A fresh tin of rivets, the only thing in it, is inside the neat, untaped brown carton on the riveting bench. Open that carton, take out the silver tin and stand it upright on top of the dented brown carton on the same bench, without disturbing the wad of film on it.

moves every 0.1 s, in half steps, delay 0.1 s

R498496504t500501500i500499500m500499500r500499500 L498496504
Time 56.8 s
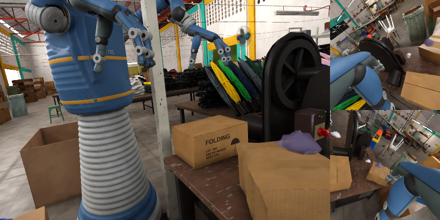C511 R469491398500600500593500463153t526483696i537667699m507668700r478668694e427330457 L559497506500600500407500537153t526517696i537333698m507332700r478331694e523372615

R508514519500494494500t500509502i500491501m500491500r500491500
R525538545500484484500t500512502i500487501m500488500r500488500
R538562567499478474500t500515501i500487500m500488500r500488500 L498498501
R543572576500474472500t500511500i500488500m500488500r500488500
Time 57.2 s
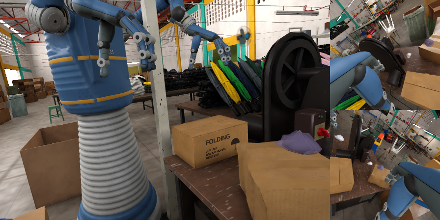C511 R472495402506600500595495469137t527493698i537655700m507657700r478658694e429332455 L559497507500600500407500537153t526517696i537333698m507332700r478331694e523372615

R543576576501474470500t500509499i500488500m500488500r500488500
R543576576501474470500t500510500i500494500m500488500r500488500e570604415
R543574576503474469500t500505500i500495500m500495500r500495500e566614413
R544574578503472469500t500505500i500497500m500495500r500496500
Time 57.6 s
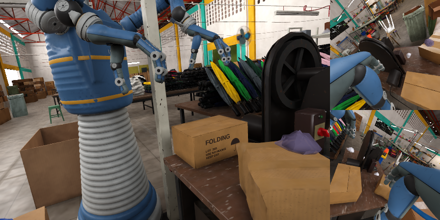C511 R481508416523597502596477484109t527507698i537642700m507642700r478642694e442347443 L559497506500600500407500537153t526517696i537333698m507332700r478331694e523372615

R546574576503472469500m500499500
R546576576503472469500t500511500i500493500m500496500
R546574574503474469500t500503500i500497500m500499500
R545576575504474471500t500498500i500501500
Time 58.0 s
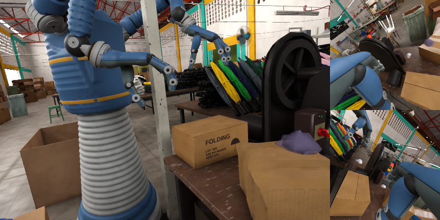C511 R491522430540591508592460501097t527515698i537636700m507639700r478640694e452369430 L559497506500600500407500537153t526517696i537333698m507332700r478331694e523372615

R545574575504474471500
R546574576501472470500
R546574574501474470500e536644490
R546576574501474470500e534646503
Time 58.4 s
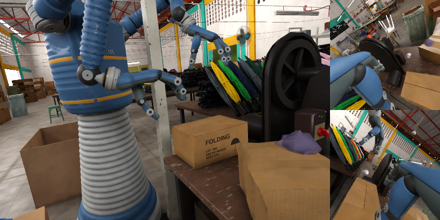C511 R500535443554583517581444516102t526511698i537639700m507639700r478640694e459394422 L559497506500600500407500537153t526517696i537333698m507332700r478331694e523372615

R544572570502476472500
R540566566501478473500
R528546549502484480500
hold
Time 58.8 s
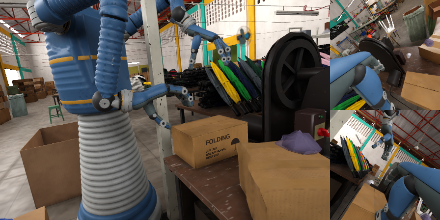C511 R509548456564572527567431526102t526511698i537639700m507639700r478640694e464418423 L559497506500600500407500537153t526517696i537333698m507332700r478331694e523372615

R503504510500498497500
hold
hold
hold
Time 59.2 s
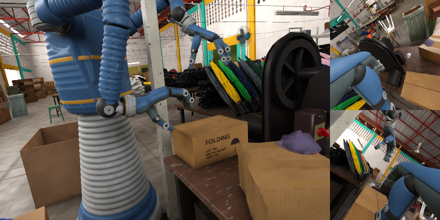C511 R510550458565570528565429528102t527511698i537639700m507639700r478640694e465424424 L559497506500600500407500537153t526517696i537333698m507332700r478331694e523371615

hold
hold
R497494503
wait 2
R500496503
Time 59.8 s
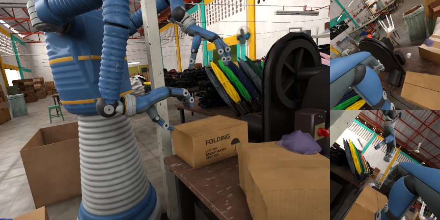C511 R510550458565570528565429528102t527511698i537639700m507639700r478640694e465424424 L559497506500600500407500537153t526517696i537333698m507332700r478331694e523372615

hold
hold
R518518509
R536538514497500500500
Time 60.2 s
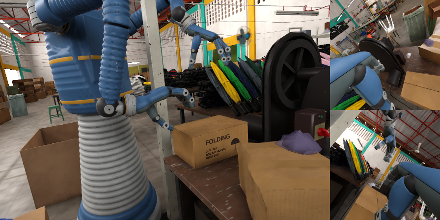C511 R510550458565570528565429528102t527511698i537639700m507639700r478640694e465424425 L559497506500600500407500537153t526517696i537333698m507332700r478331694e523371615

R541542518
R532522513
R517490511
R509464511
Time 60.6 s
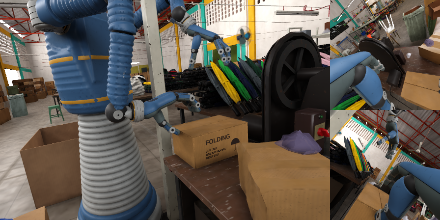C511 R516556460565571528565429528103t526510698i537639700m507639700r478640694e466429427 L559497506500600500407500537153t526517696i537333698m507332700r478331694e523372615

R504436517
R498422520t500503500
R491444508
R485482492t500504500
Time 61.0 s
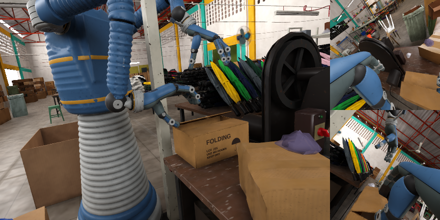C511 R517546463565571527565430528104t526508698i537639700m507639700r478640694e467420428 L559497506500600500407500537153t526517696i537333698m507332700r478331694e523371615

R491524486502498499500
R505542491t500501500
R525530505t500499500
R534504519
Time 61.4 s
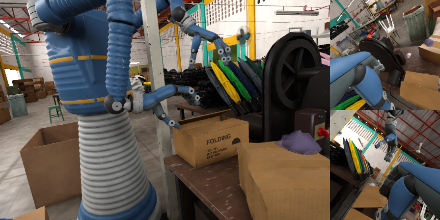C511 R517550461565571528565429529101t527512698i537639700m507639700r478640694e467422427 L559497506500600500407500537153t526517696i537333698m507332700r478331694e523372615

R524460535 L498496504
R502432546
R478422571
R465436595
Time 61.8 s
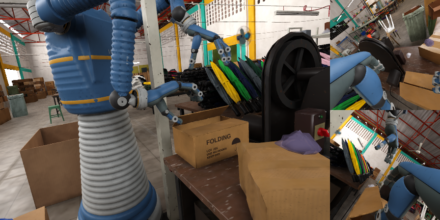C511 R520543466565571528565429528103t526510698i537639700m507639700r478640694e468418430 L559497506500600500407500537153t526517696i537333698m507332700r478331694e523371615

R456466615
R455494608
R468520537 L498498501
R486534452
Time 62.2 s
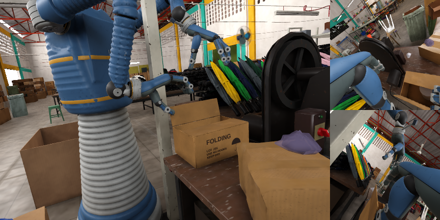C511 R513538485565571526565430529103t526510698i537639700m507639700r478640694e471412437 L559497507500600500407500537153t526517696i537333698m507332700r478331694e523371615

R499546391e481542459
R502554375e476548452 Le502512496
R511558383
R523554394
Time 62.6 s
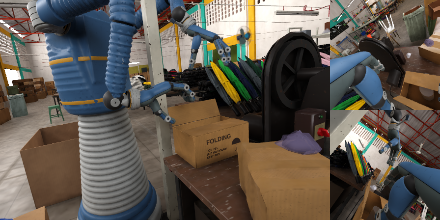C511 R513547468565570529564429529103t526510698i537639700m507639700r478640694e469420431 L559497507500600500407500537153t526517696i537333698m507332700r478331694e523372615

R531544419
R532530445
R528518477
R523510496
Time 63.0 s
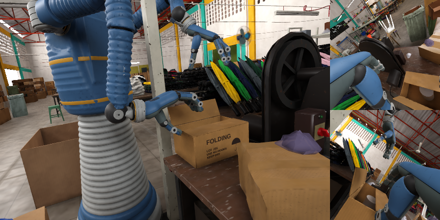C511 R519555453565570530564429528103t526510698i537639700m507639700r478640694e465428425 L559497506500600500407500537153t526517696i537333698m507332700r478331694e522372615

R516490507
R512466505
R513434497
R512422493
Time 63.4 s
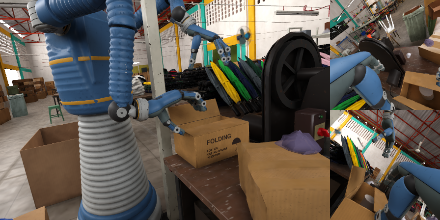C511 R522553453565571528565429528104t526509698i537639700m507639700r478640694e466427426 L559497506500600500407500537153t526517696i537333698m507332700r478331694e523372615

R498444494t500503500
R482484500
R482524510
R496540514
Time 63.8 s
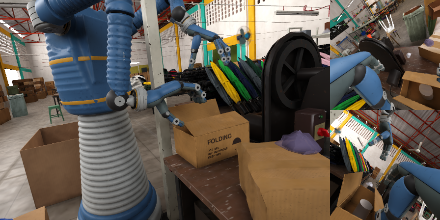C511 R521545452564571527565430529102t527511698i537639700m507639700r478640694e465417426 L559497507500600500407500537153t526517696i537333698m507332700r478331694e523372615

R521530519t500499500
R537504516
R538462499
R532430479
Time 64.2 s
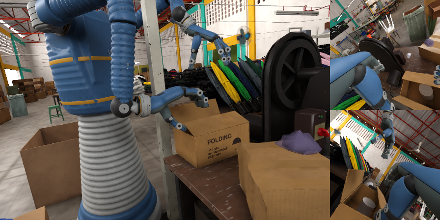C511 R525550454565571528565429528103t527510698i537639700m507639700r478640694e466423426 L559497506500600500407500537153t526517696i537333698m507332700r478331694e523372615

R533422443t500501500
R540436414
R548466392t499502500
R549492393498500501500
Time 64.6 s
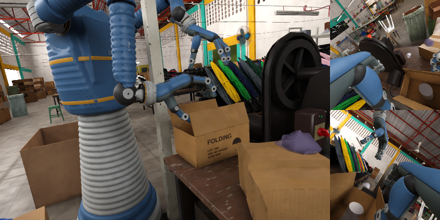C511 R532538443565571528565430529103t527510698i537639700m507639700r478640694e465411425 L559497507500600500407500537153t526517696i537333698m507332700r478331694e523372615

R540506448495500512500
R531508515488502523500
R524504566483504533500t500501501
R521502581480504538500t500500501
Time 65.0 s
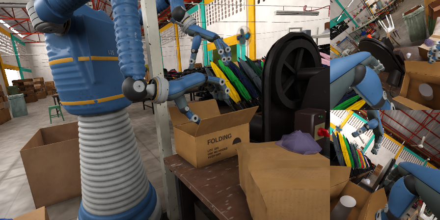C511 R539540434559576528569435531102t526511698i537639700m507639700r478640694e464409425 L559497506500600500407500537153t526517696i537333698m507332700r478331694e522372615

R519504581480502538500t500499500
R520506577480500538500
R521508574483500538500
R522506573483500538500e529458622
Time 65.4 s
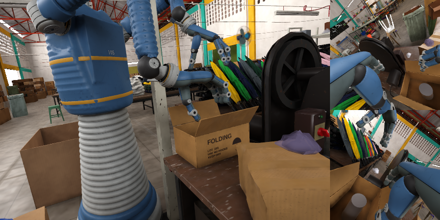C511 R542543449537592516584460537102t526511698i537639700m507639700r478640694e471395445 L559497507500600500407500537153t526517696i537333698m507332700r478331694e522372615

R521508574483500538500e521466605
R522508576483498535500e508470569
R523510577483498535500e498476528
R521506569485498531500e496486511
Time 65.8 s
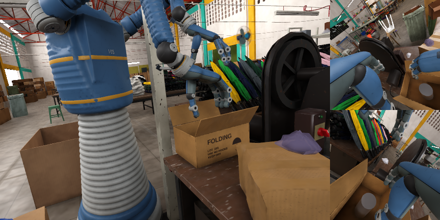C511 R545546462512599506591487540103t526510698i537639700m507639700r478640694e474386464 L559497507500600500407500537153t526517696i537333698m507332700r478331694e523371615

R516498547490500519500e498494504
R505494519495500507500e502506499
Re502510490
hold
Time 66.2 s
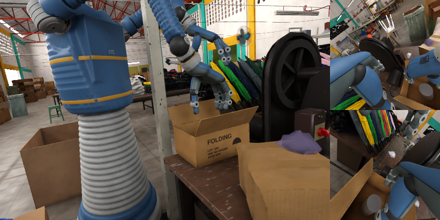C511 R547547469498600499592502540103t526510698i537639700m507639700r478640694e473383467 L559497507500600500407500537153t526517696i537333698m507332700r478331694e523371615

hold
hold
hold
R496498501
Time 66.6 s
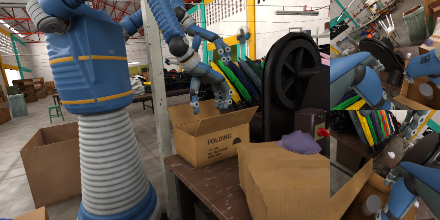C511 R547547469500600500591500540103t526510698i537639700m507639700r478640694e473383467 L559497507500600500407500537153t526517696i537333698m507332700r478331694e523371615

R493498501
hold
R496498501
hold
hold
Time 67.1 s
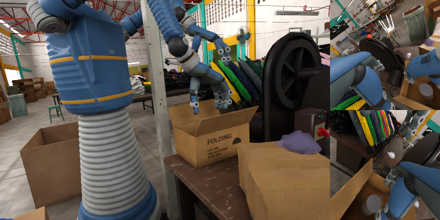C511 R547547469500600500592500540103t526510698i537639700m507639700r478640694e473383467 L559497507500600500407500537153t526517696i537333698m507332700r478331694e523371615

R498538504
R500576506
R498610507500502500500e527610464
R501612504t501504500i500496500m500496500r500496500e524616467
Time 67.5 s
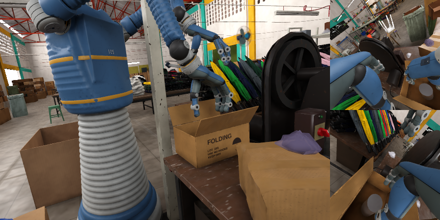C511 R547553470499600500591501540103t526510698i537639700m507639700r478640694e475388466 L559497507500600500407500537153t526517696i537333698m507332700r478331694e523371615

R500604503t501505500i500495500m500495500r500495500e519610473
R497596503t500505500m500495500r500495500
R496576501m500499500
R496556501t500507500i500496500m500498500
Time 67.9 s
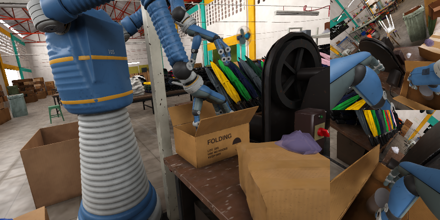C511 R548573470498600500592502540094t527515698i537634700m507635700r478635694e479406462 L559497507500600500407500537153t526517696i537333698m507332700r478331694e523371615

R497530500t500501500i500498500m500499500
R498512501t500499500i500501500
Ri500502500
Rt500504500i500495500m500496500r500496500
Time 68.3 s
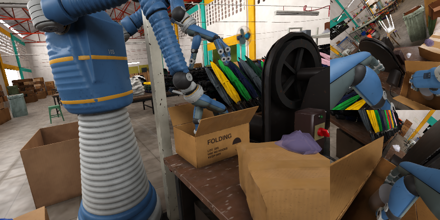C511 R548581470499600500592501539089t526518698i537632700m507633700r478634694e480413462 L559497507500600500407500537153t526517696i537333698m507332700r478331694e523371615

Ri500495500m500495500r500495500
Rt500505500i500495500m500495500r500495500
Rt500504500i500495500m500495500r500495500
Rt500504500i500495500m500495500r500495500
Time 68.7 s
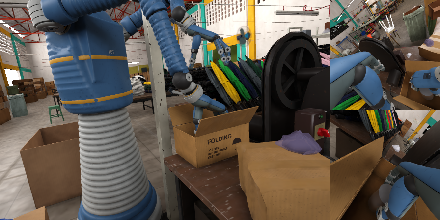C511 R548581470500600500592500539081t526521698i537628700m507629700r478630694e480413463 L559497507500600500407500537153t526517696i537333698m507332700r478331694e523371615

Rt500504500i500495500m500495500r500495500
Rt500504500i500495500m500495500r500495500
Rt500504500i500495500m500495500r500495500
Rt500502500i500499500m500499500r500494500
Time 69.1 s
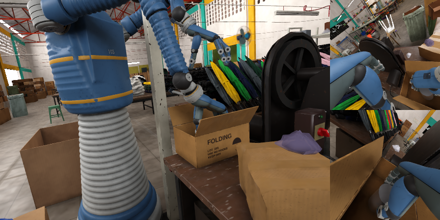C511 R548581470500600500592500539072t527525698i537623700m507623700r478623694e480413463 L559497507500600500407500537153t526517696i537333698m507332700r478331694e523371615

Rt500508499i500497499m500499499
Rt501514498i500493499m500497499
Rt501516498i500492499m500496499
Rt501516498i500490499m500494499r500498500
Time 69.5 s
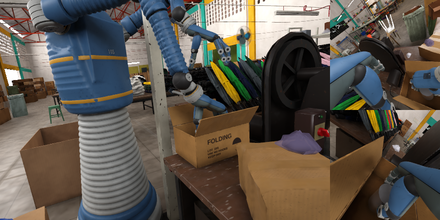C511 R548581470500600500592500539069t527527698i537622700m507622700r478617694e480413463 L559497507500600500407500537153t526517696i537333698m507332700r478331694e523371615

R496496501m500493499
Rt501516498
Ri500490499m500494499
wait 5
R494494502
hold
hold
hold
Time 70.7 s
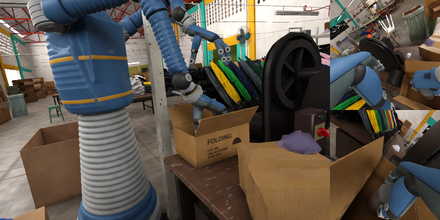C511 R547581470500600500592500539068t527527698i537621700m507621700r478616694e480413463 L559497507500600500407500537153t526517696i537333698m507332700r478331694e523371615

R498480501
R498460501
R498422501
R498388504
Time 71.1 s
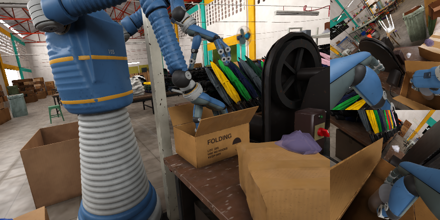C511 R548577470500600500592500539068t527527698i537621700m507621700r478616694e480411463 L559497507500600500407500537153t526517696i537333698m507332700r478331694e523371615

R498368504
R498362504
R497366500e463402471
R498368494503500503500e458408465
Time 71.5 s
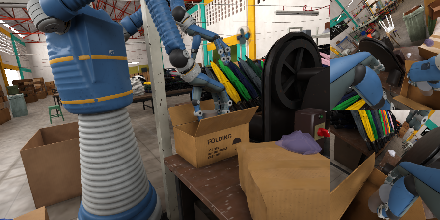C511 R548555470501600499592499539068t527527698i537621700m507621700r478616694e476392464 L559497507500600500407500537153t526517696i537333698m507332700r478331694e523371615

R499374477503512503500e456414469
R502380465503526503500e457418476
R502388449503538503500e459428485
R503398438501542502500e459438479
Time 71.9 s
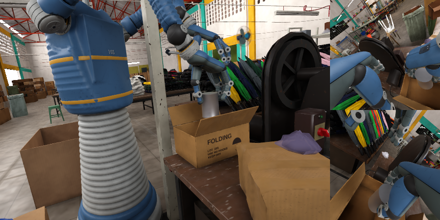C511 R549533465501600499596500529068t527527698i537621700m507621700r478616694e468373464 L559497507500600500407500537153t526517696i537333698m507332700r478331694e523371615

R504410421501540502500e461452460
R508422407501538502500e464468439
R511446392501536502500e475488433
R511468386500536500500e487508435
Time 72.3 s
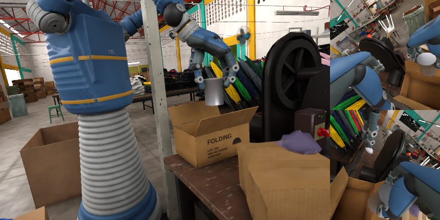C511 R551517450500600500600500504068t527527698i537621700m507621700r478616694e461360463 L559497507500600500407500537153t526517696i537333698m507332700r478331694e523371615

R510488379499532498500
R511496376499528498500
R512500375499526498500
R514500373499524498500
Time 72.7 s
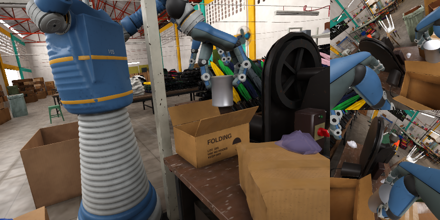C511 R554516428499600501599501484068t527527698i537621700m507621700r478616694e457361451 L559497507500600500407500537153t526517696i537333698m507332700r478331694e523371615

R512498372497524497500
R512498372497524497500
R512500375497524497500
R514500373497524497500
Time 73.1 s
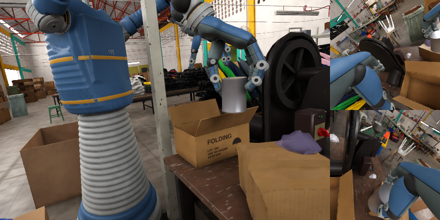C511 R557517404498600501595502469068t527527698i537621700m507621700r478616694e453368433 L559497506500600500407500537153t526517696i537333698m507332700r478331694e523371615

R515500375497524497500
R517498374498522494500e487582425
R515498375498522494500e490584435
R514498373496524495500e495590444
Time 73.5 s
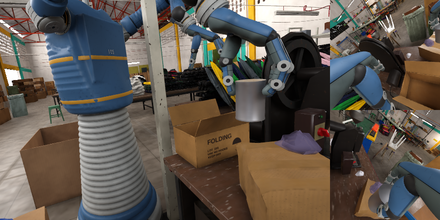C511 R560518381498600501589502455068t527527698i537621700m507621700r478616694e449378418 L559497506500600500407500537153t526517696i537333698m507332700r478331694e523371615

R515498375496524495500e504596455
R514498383496522495500
R508496420496516495500
hold
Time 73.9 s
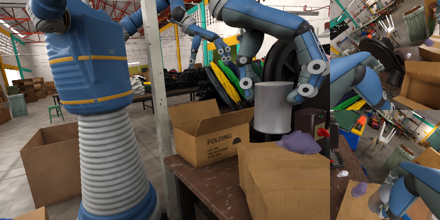C511 R562519358498600502582503442068t527527698i537621700m507621700r478616694e446392408 L559497506500600500407500537153t526517696i537333698m507332700r478331694e523371615

hold
hold
hold
R504530507496498498500
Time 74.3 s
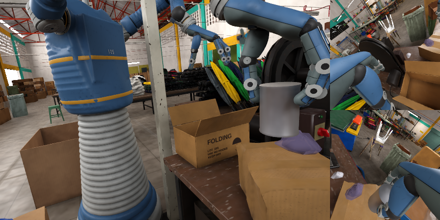C511 R563519355500600501580501441068t527527698i537621700m507621700r478616694e446394408 L559497507500600500407500537153t526517696i537333698m507332700r478331694e523371615

R504568507496498498500 L498498501
R503596510497498497500
R501590510497498497500
R498566507
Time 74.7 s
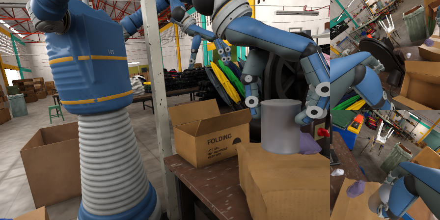C511 R564532356500600499581500442068t527527698i537621700m507621700r478616694e450401409 L559497506500600500407500537153t526517696i537333698m507332700r478331694e523371615

R495544507
R498522507
R499510508
R498502507
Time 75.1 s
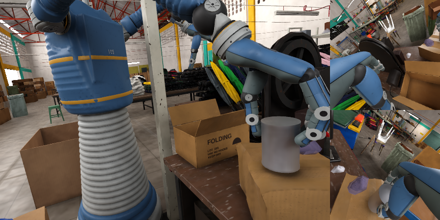C511 R564541356501600499581499442068t527527698i537621700m507621700r478616694e453408410 L559497506500600500407500537153t526517696i537333698m507332700r478331694e523371615

hold
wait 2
R497496505t500508499i499495499m501497499
Rt499500500i500499500m500499500
Rt500498500i500502500m500502500r500502500
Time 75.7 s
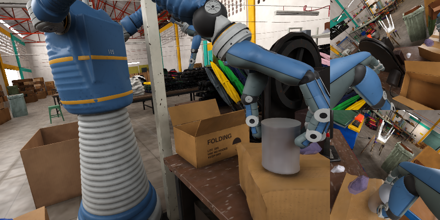C511 R564542356501600499581499442069t527527698i537622700m507622700r478616694e453409411 L559497506500600500407500537153t526517696i537333698m507332700r478331694e523371615

Rt500497500i500503500m500503500r500503500
Rt500497500i500504500m500504500r500505500
Rt500493500i500507500m500508500r500512500
Rt500493500i500508500m500508500r500515500
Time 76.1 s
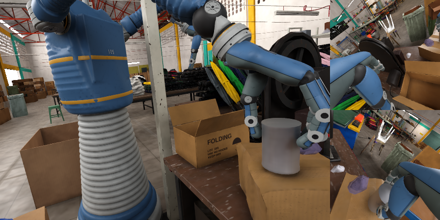C511 R564542356501600499581498442077t526523698i537626700m507626700r478620694e453409411 L559497506500600500407500537153t526517696i537333698m507332700r478331694e523371615

Rr500511500
hold
hold
R498472507t500493500i500506500m500507500r500507500
R496432508
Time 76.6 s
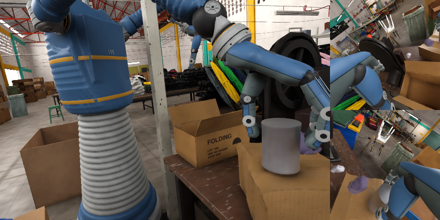C511 R564542356501600499581498442089t526517698i537633700m507632700r478633694e454409411 L559497506500600500407500537153t526517696i537333698m507332700r478331694e523371615

R494404518500496497500t500495500e479450491
R490406537499492493500e478436495
R484434553498484488500i500501500e482444500
R482464559499476483500
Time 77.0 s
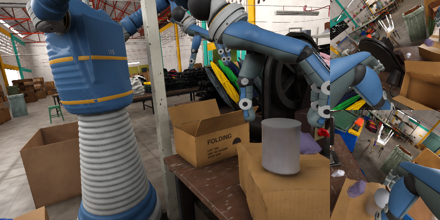C511 R563529357504600498582496443102t526511698i537638700m507639700r478640694e451396411 L559497506500600500407500537153t526517696i537333698m507332700r478331694e523371615

R479486565499468480500
R477498572498466479500e510488518
R472504581499466477500e506496510
R470504585500468479500e495504491
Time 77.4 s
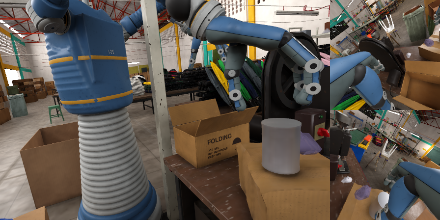C511 R561523365519598497589482459103t526510698i537639700m507639700r478640694e453385419 L559497507500600500407500537153t526517696i537333698m507332700r478331694e523371615

R467502582500468479500e484512472
R472500581502468477500e476520460 L497496503
R470502580502466477500e475528455
R473506580503464476500e481542456
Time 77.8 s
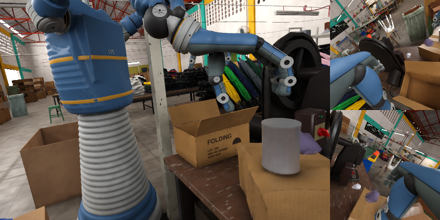C511 R556523378534594499591466477103t526510698i537639700m507639700r478640694e452383419 L559497506500600500407500537153t526517696i537333698m507332700r478331694e523371615

R473514580503464476500e485552458
R472524581503466476500
R470532583502466477500
R469536584501466476500
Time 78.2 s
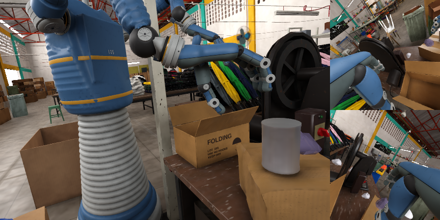C511 R552525392548587507588452497103t526510698i537639700m507639700r478640694e448388412 L559497506500600500407500537153t526517696i537333698m507332700r478331694e523371615

R470538585501466476500
R470540585501466473500
R471540584501466473500
R470542583501466473500
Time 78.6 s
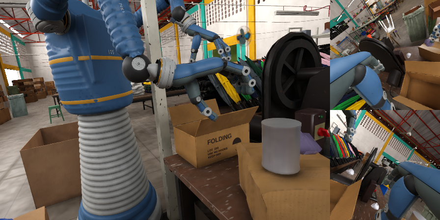C511 R548531407559579517578439515103t526510698i537639700m507639700r478640694e449400408 L559497506500600500407500537153t526517696i537333698m507332700r478331694e523371615

R476532567500472479500
R484518543501482489500
R494504518
hold
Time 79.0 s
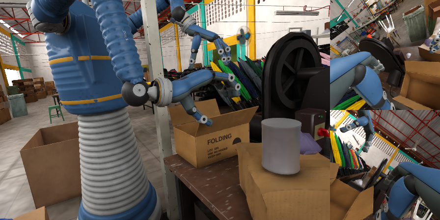C511 R544537419565571526565429527103t526510698i537639700m507639700r478640694e450413406 L559497506500600500407500537153t526517696i537333698m507332700r478331694e523371615

hold
hold
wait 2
R501496504
hold
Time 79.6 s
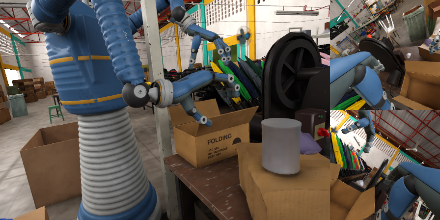C511 R544537420565571528565429528103t526510698i537639700m507639700r478640694e450414406 L559497506500600500407500537153t526517696i537333698m507332700r478331694e523371615

hold
R500496503
hold
hold
R481488542
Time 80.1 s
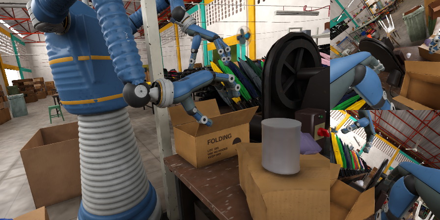C511 R545537420565571528565429528103t526510698i537639700m507639700r478640694e450414407 L559497506500600500407500537153t526517696i537333698m507332700r478331694e523371615

R463482583
R449482616
R448492622
R453514615
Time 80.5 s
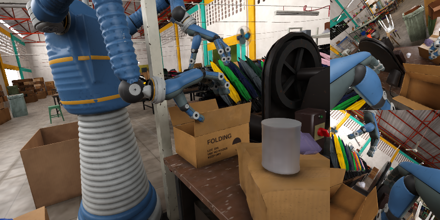C511 R538535434566571527565429528103t526510698i537639700m507639700r478640694e451409408 L559497506500600500407500537153t526517696i537333698m507332700r478331694e523371615

R457540604
R465564582t501501500
R472574563
R482566541
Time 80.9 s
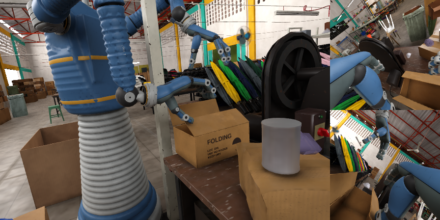C511 R531543451565571527565429528102t526511698i537639700m507639700r478640694e454413411 L559497507500600500407500537153t526517696i537333698m507332700r478331694e523372615

R483546527t501500500
R455512525
R420484536
R400468558
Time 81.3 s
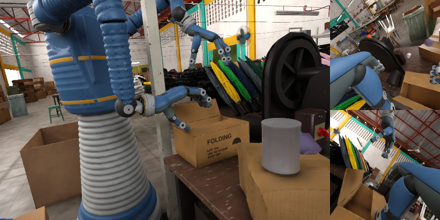C511 R526551456565570528565429528101t527512698i537639700m507639700r478640694e456423412 L559497506500600500407500537153t526517696i537333698m507332700r478331694e523371615

R404466581t500499500
R417468604
R432468615
R444468623
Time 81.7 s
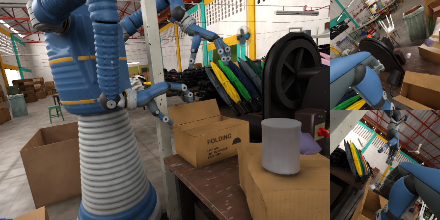C511 R509545471566571527565429528102t527511698i537639700m507639700r478640694e455421411 L559497507500600500407500537153t526517696i537333698m507332700r478331694e523371615

R454468625
R471472624
R492474614
R529478581
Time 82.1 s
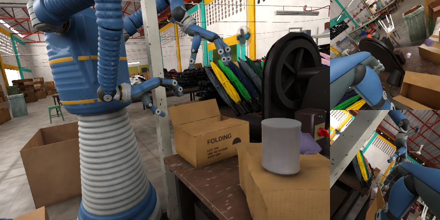C511 R501540492565571526565430528102t527511698i537639700m507639700r478640694e460423417 L559497507500600500407500537153t526517696i537333698m507332700r478331694e523372615

R558478538
R569478476e494452492
R563476426
R552480394
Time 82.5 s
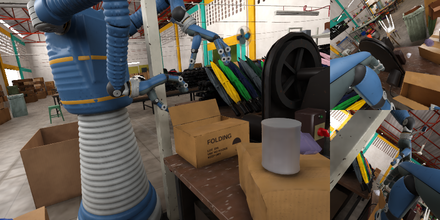C511 R511537497565571527565430528102t527511698i537639700m507639700r478640694e463420422 L559497507500600500407500537153t526517696i537333698m507332700r478331694e523372615

R547490382
R544514387t499500500
R540538398
R531562419
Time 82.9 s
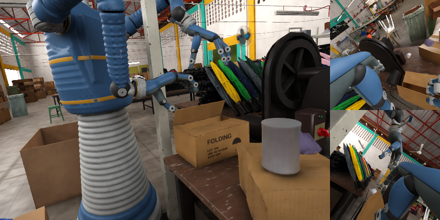C511 R520537477564571529565429528102t527511698i537639700m507639700r478640694e458412415 L559497507500600500407500537153t526517696i537333698m507332700r478331694e523371615

R524572441
R514566464t499499500
R506542479
R497484490
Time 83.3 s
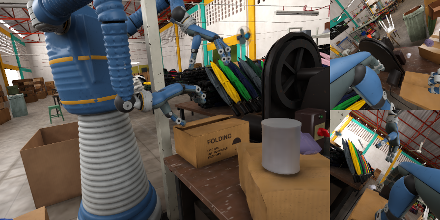C511 R524549466565570530564429528102t526511698i537639700m507639700r478640694e456422413 L559497506500600500407500537153t526517696i537333698m507332700r478331694e523371615

R487430488
R472398476t501500500
R455400462
R443410451
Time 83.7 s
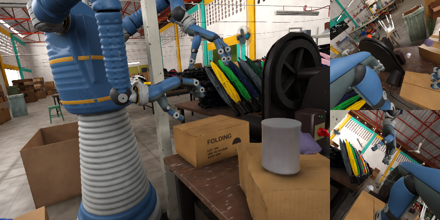C511 R521539462565571528565429528103t526510698i537639700m507639700r478640694e454414411 L559497506500600500407500537153t526517696i537333698m507332700r478331694e523371615

R440422451
R459446467 L498498501
R480474486
hold
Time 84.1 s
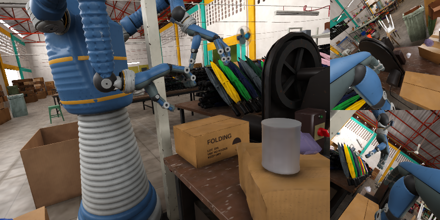C511 R513527454565571527565429528103t527510698i537639700m507639700r478640694e446399405 L559497506500600500407500537153t526517696i537333698m507332700r478331694e523371615

hold
hold
hold
hold
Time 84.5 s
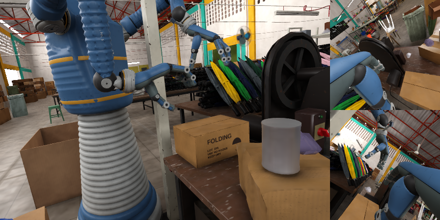C511 R513526454565571528565429528103t527510698i537639700m507639700r478640694e445399405 L559497506500600500407500537153t526517696i537333698m507332700r478331694e523372615

R496496501
R496496501
hold
hold
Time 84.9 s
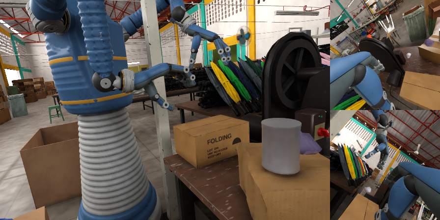C511 R512526454565571528565429528103t527510698i537639700m507639700r478640694e445399405 L559497506500600500407500537153t526517696i537333698m507332700r478331694e523371615

hold
hold
hold
hold
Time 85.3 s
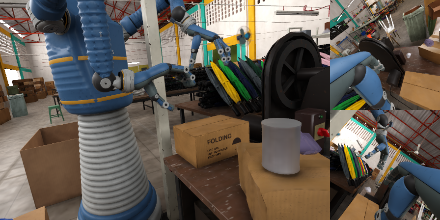C511 R512526454565571528565429528103t527510698i537639700m507639700r478640694e445399405 L559497506500600500407500537153t526517696i537333698m507332700r478331694e523371615

hold
hold
hold
hold
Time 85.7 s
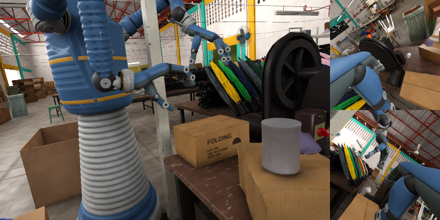C511 R512526454565571528565429528103t527510698i537639700m507639700r478640694e445399405 L559497506500600500407500537153t526517696i537333698m507332700r478331694e523371615

done
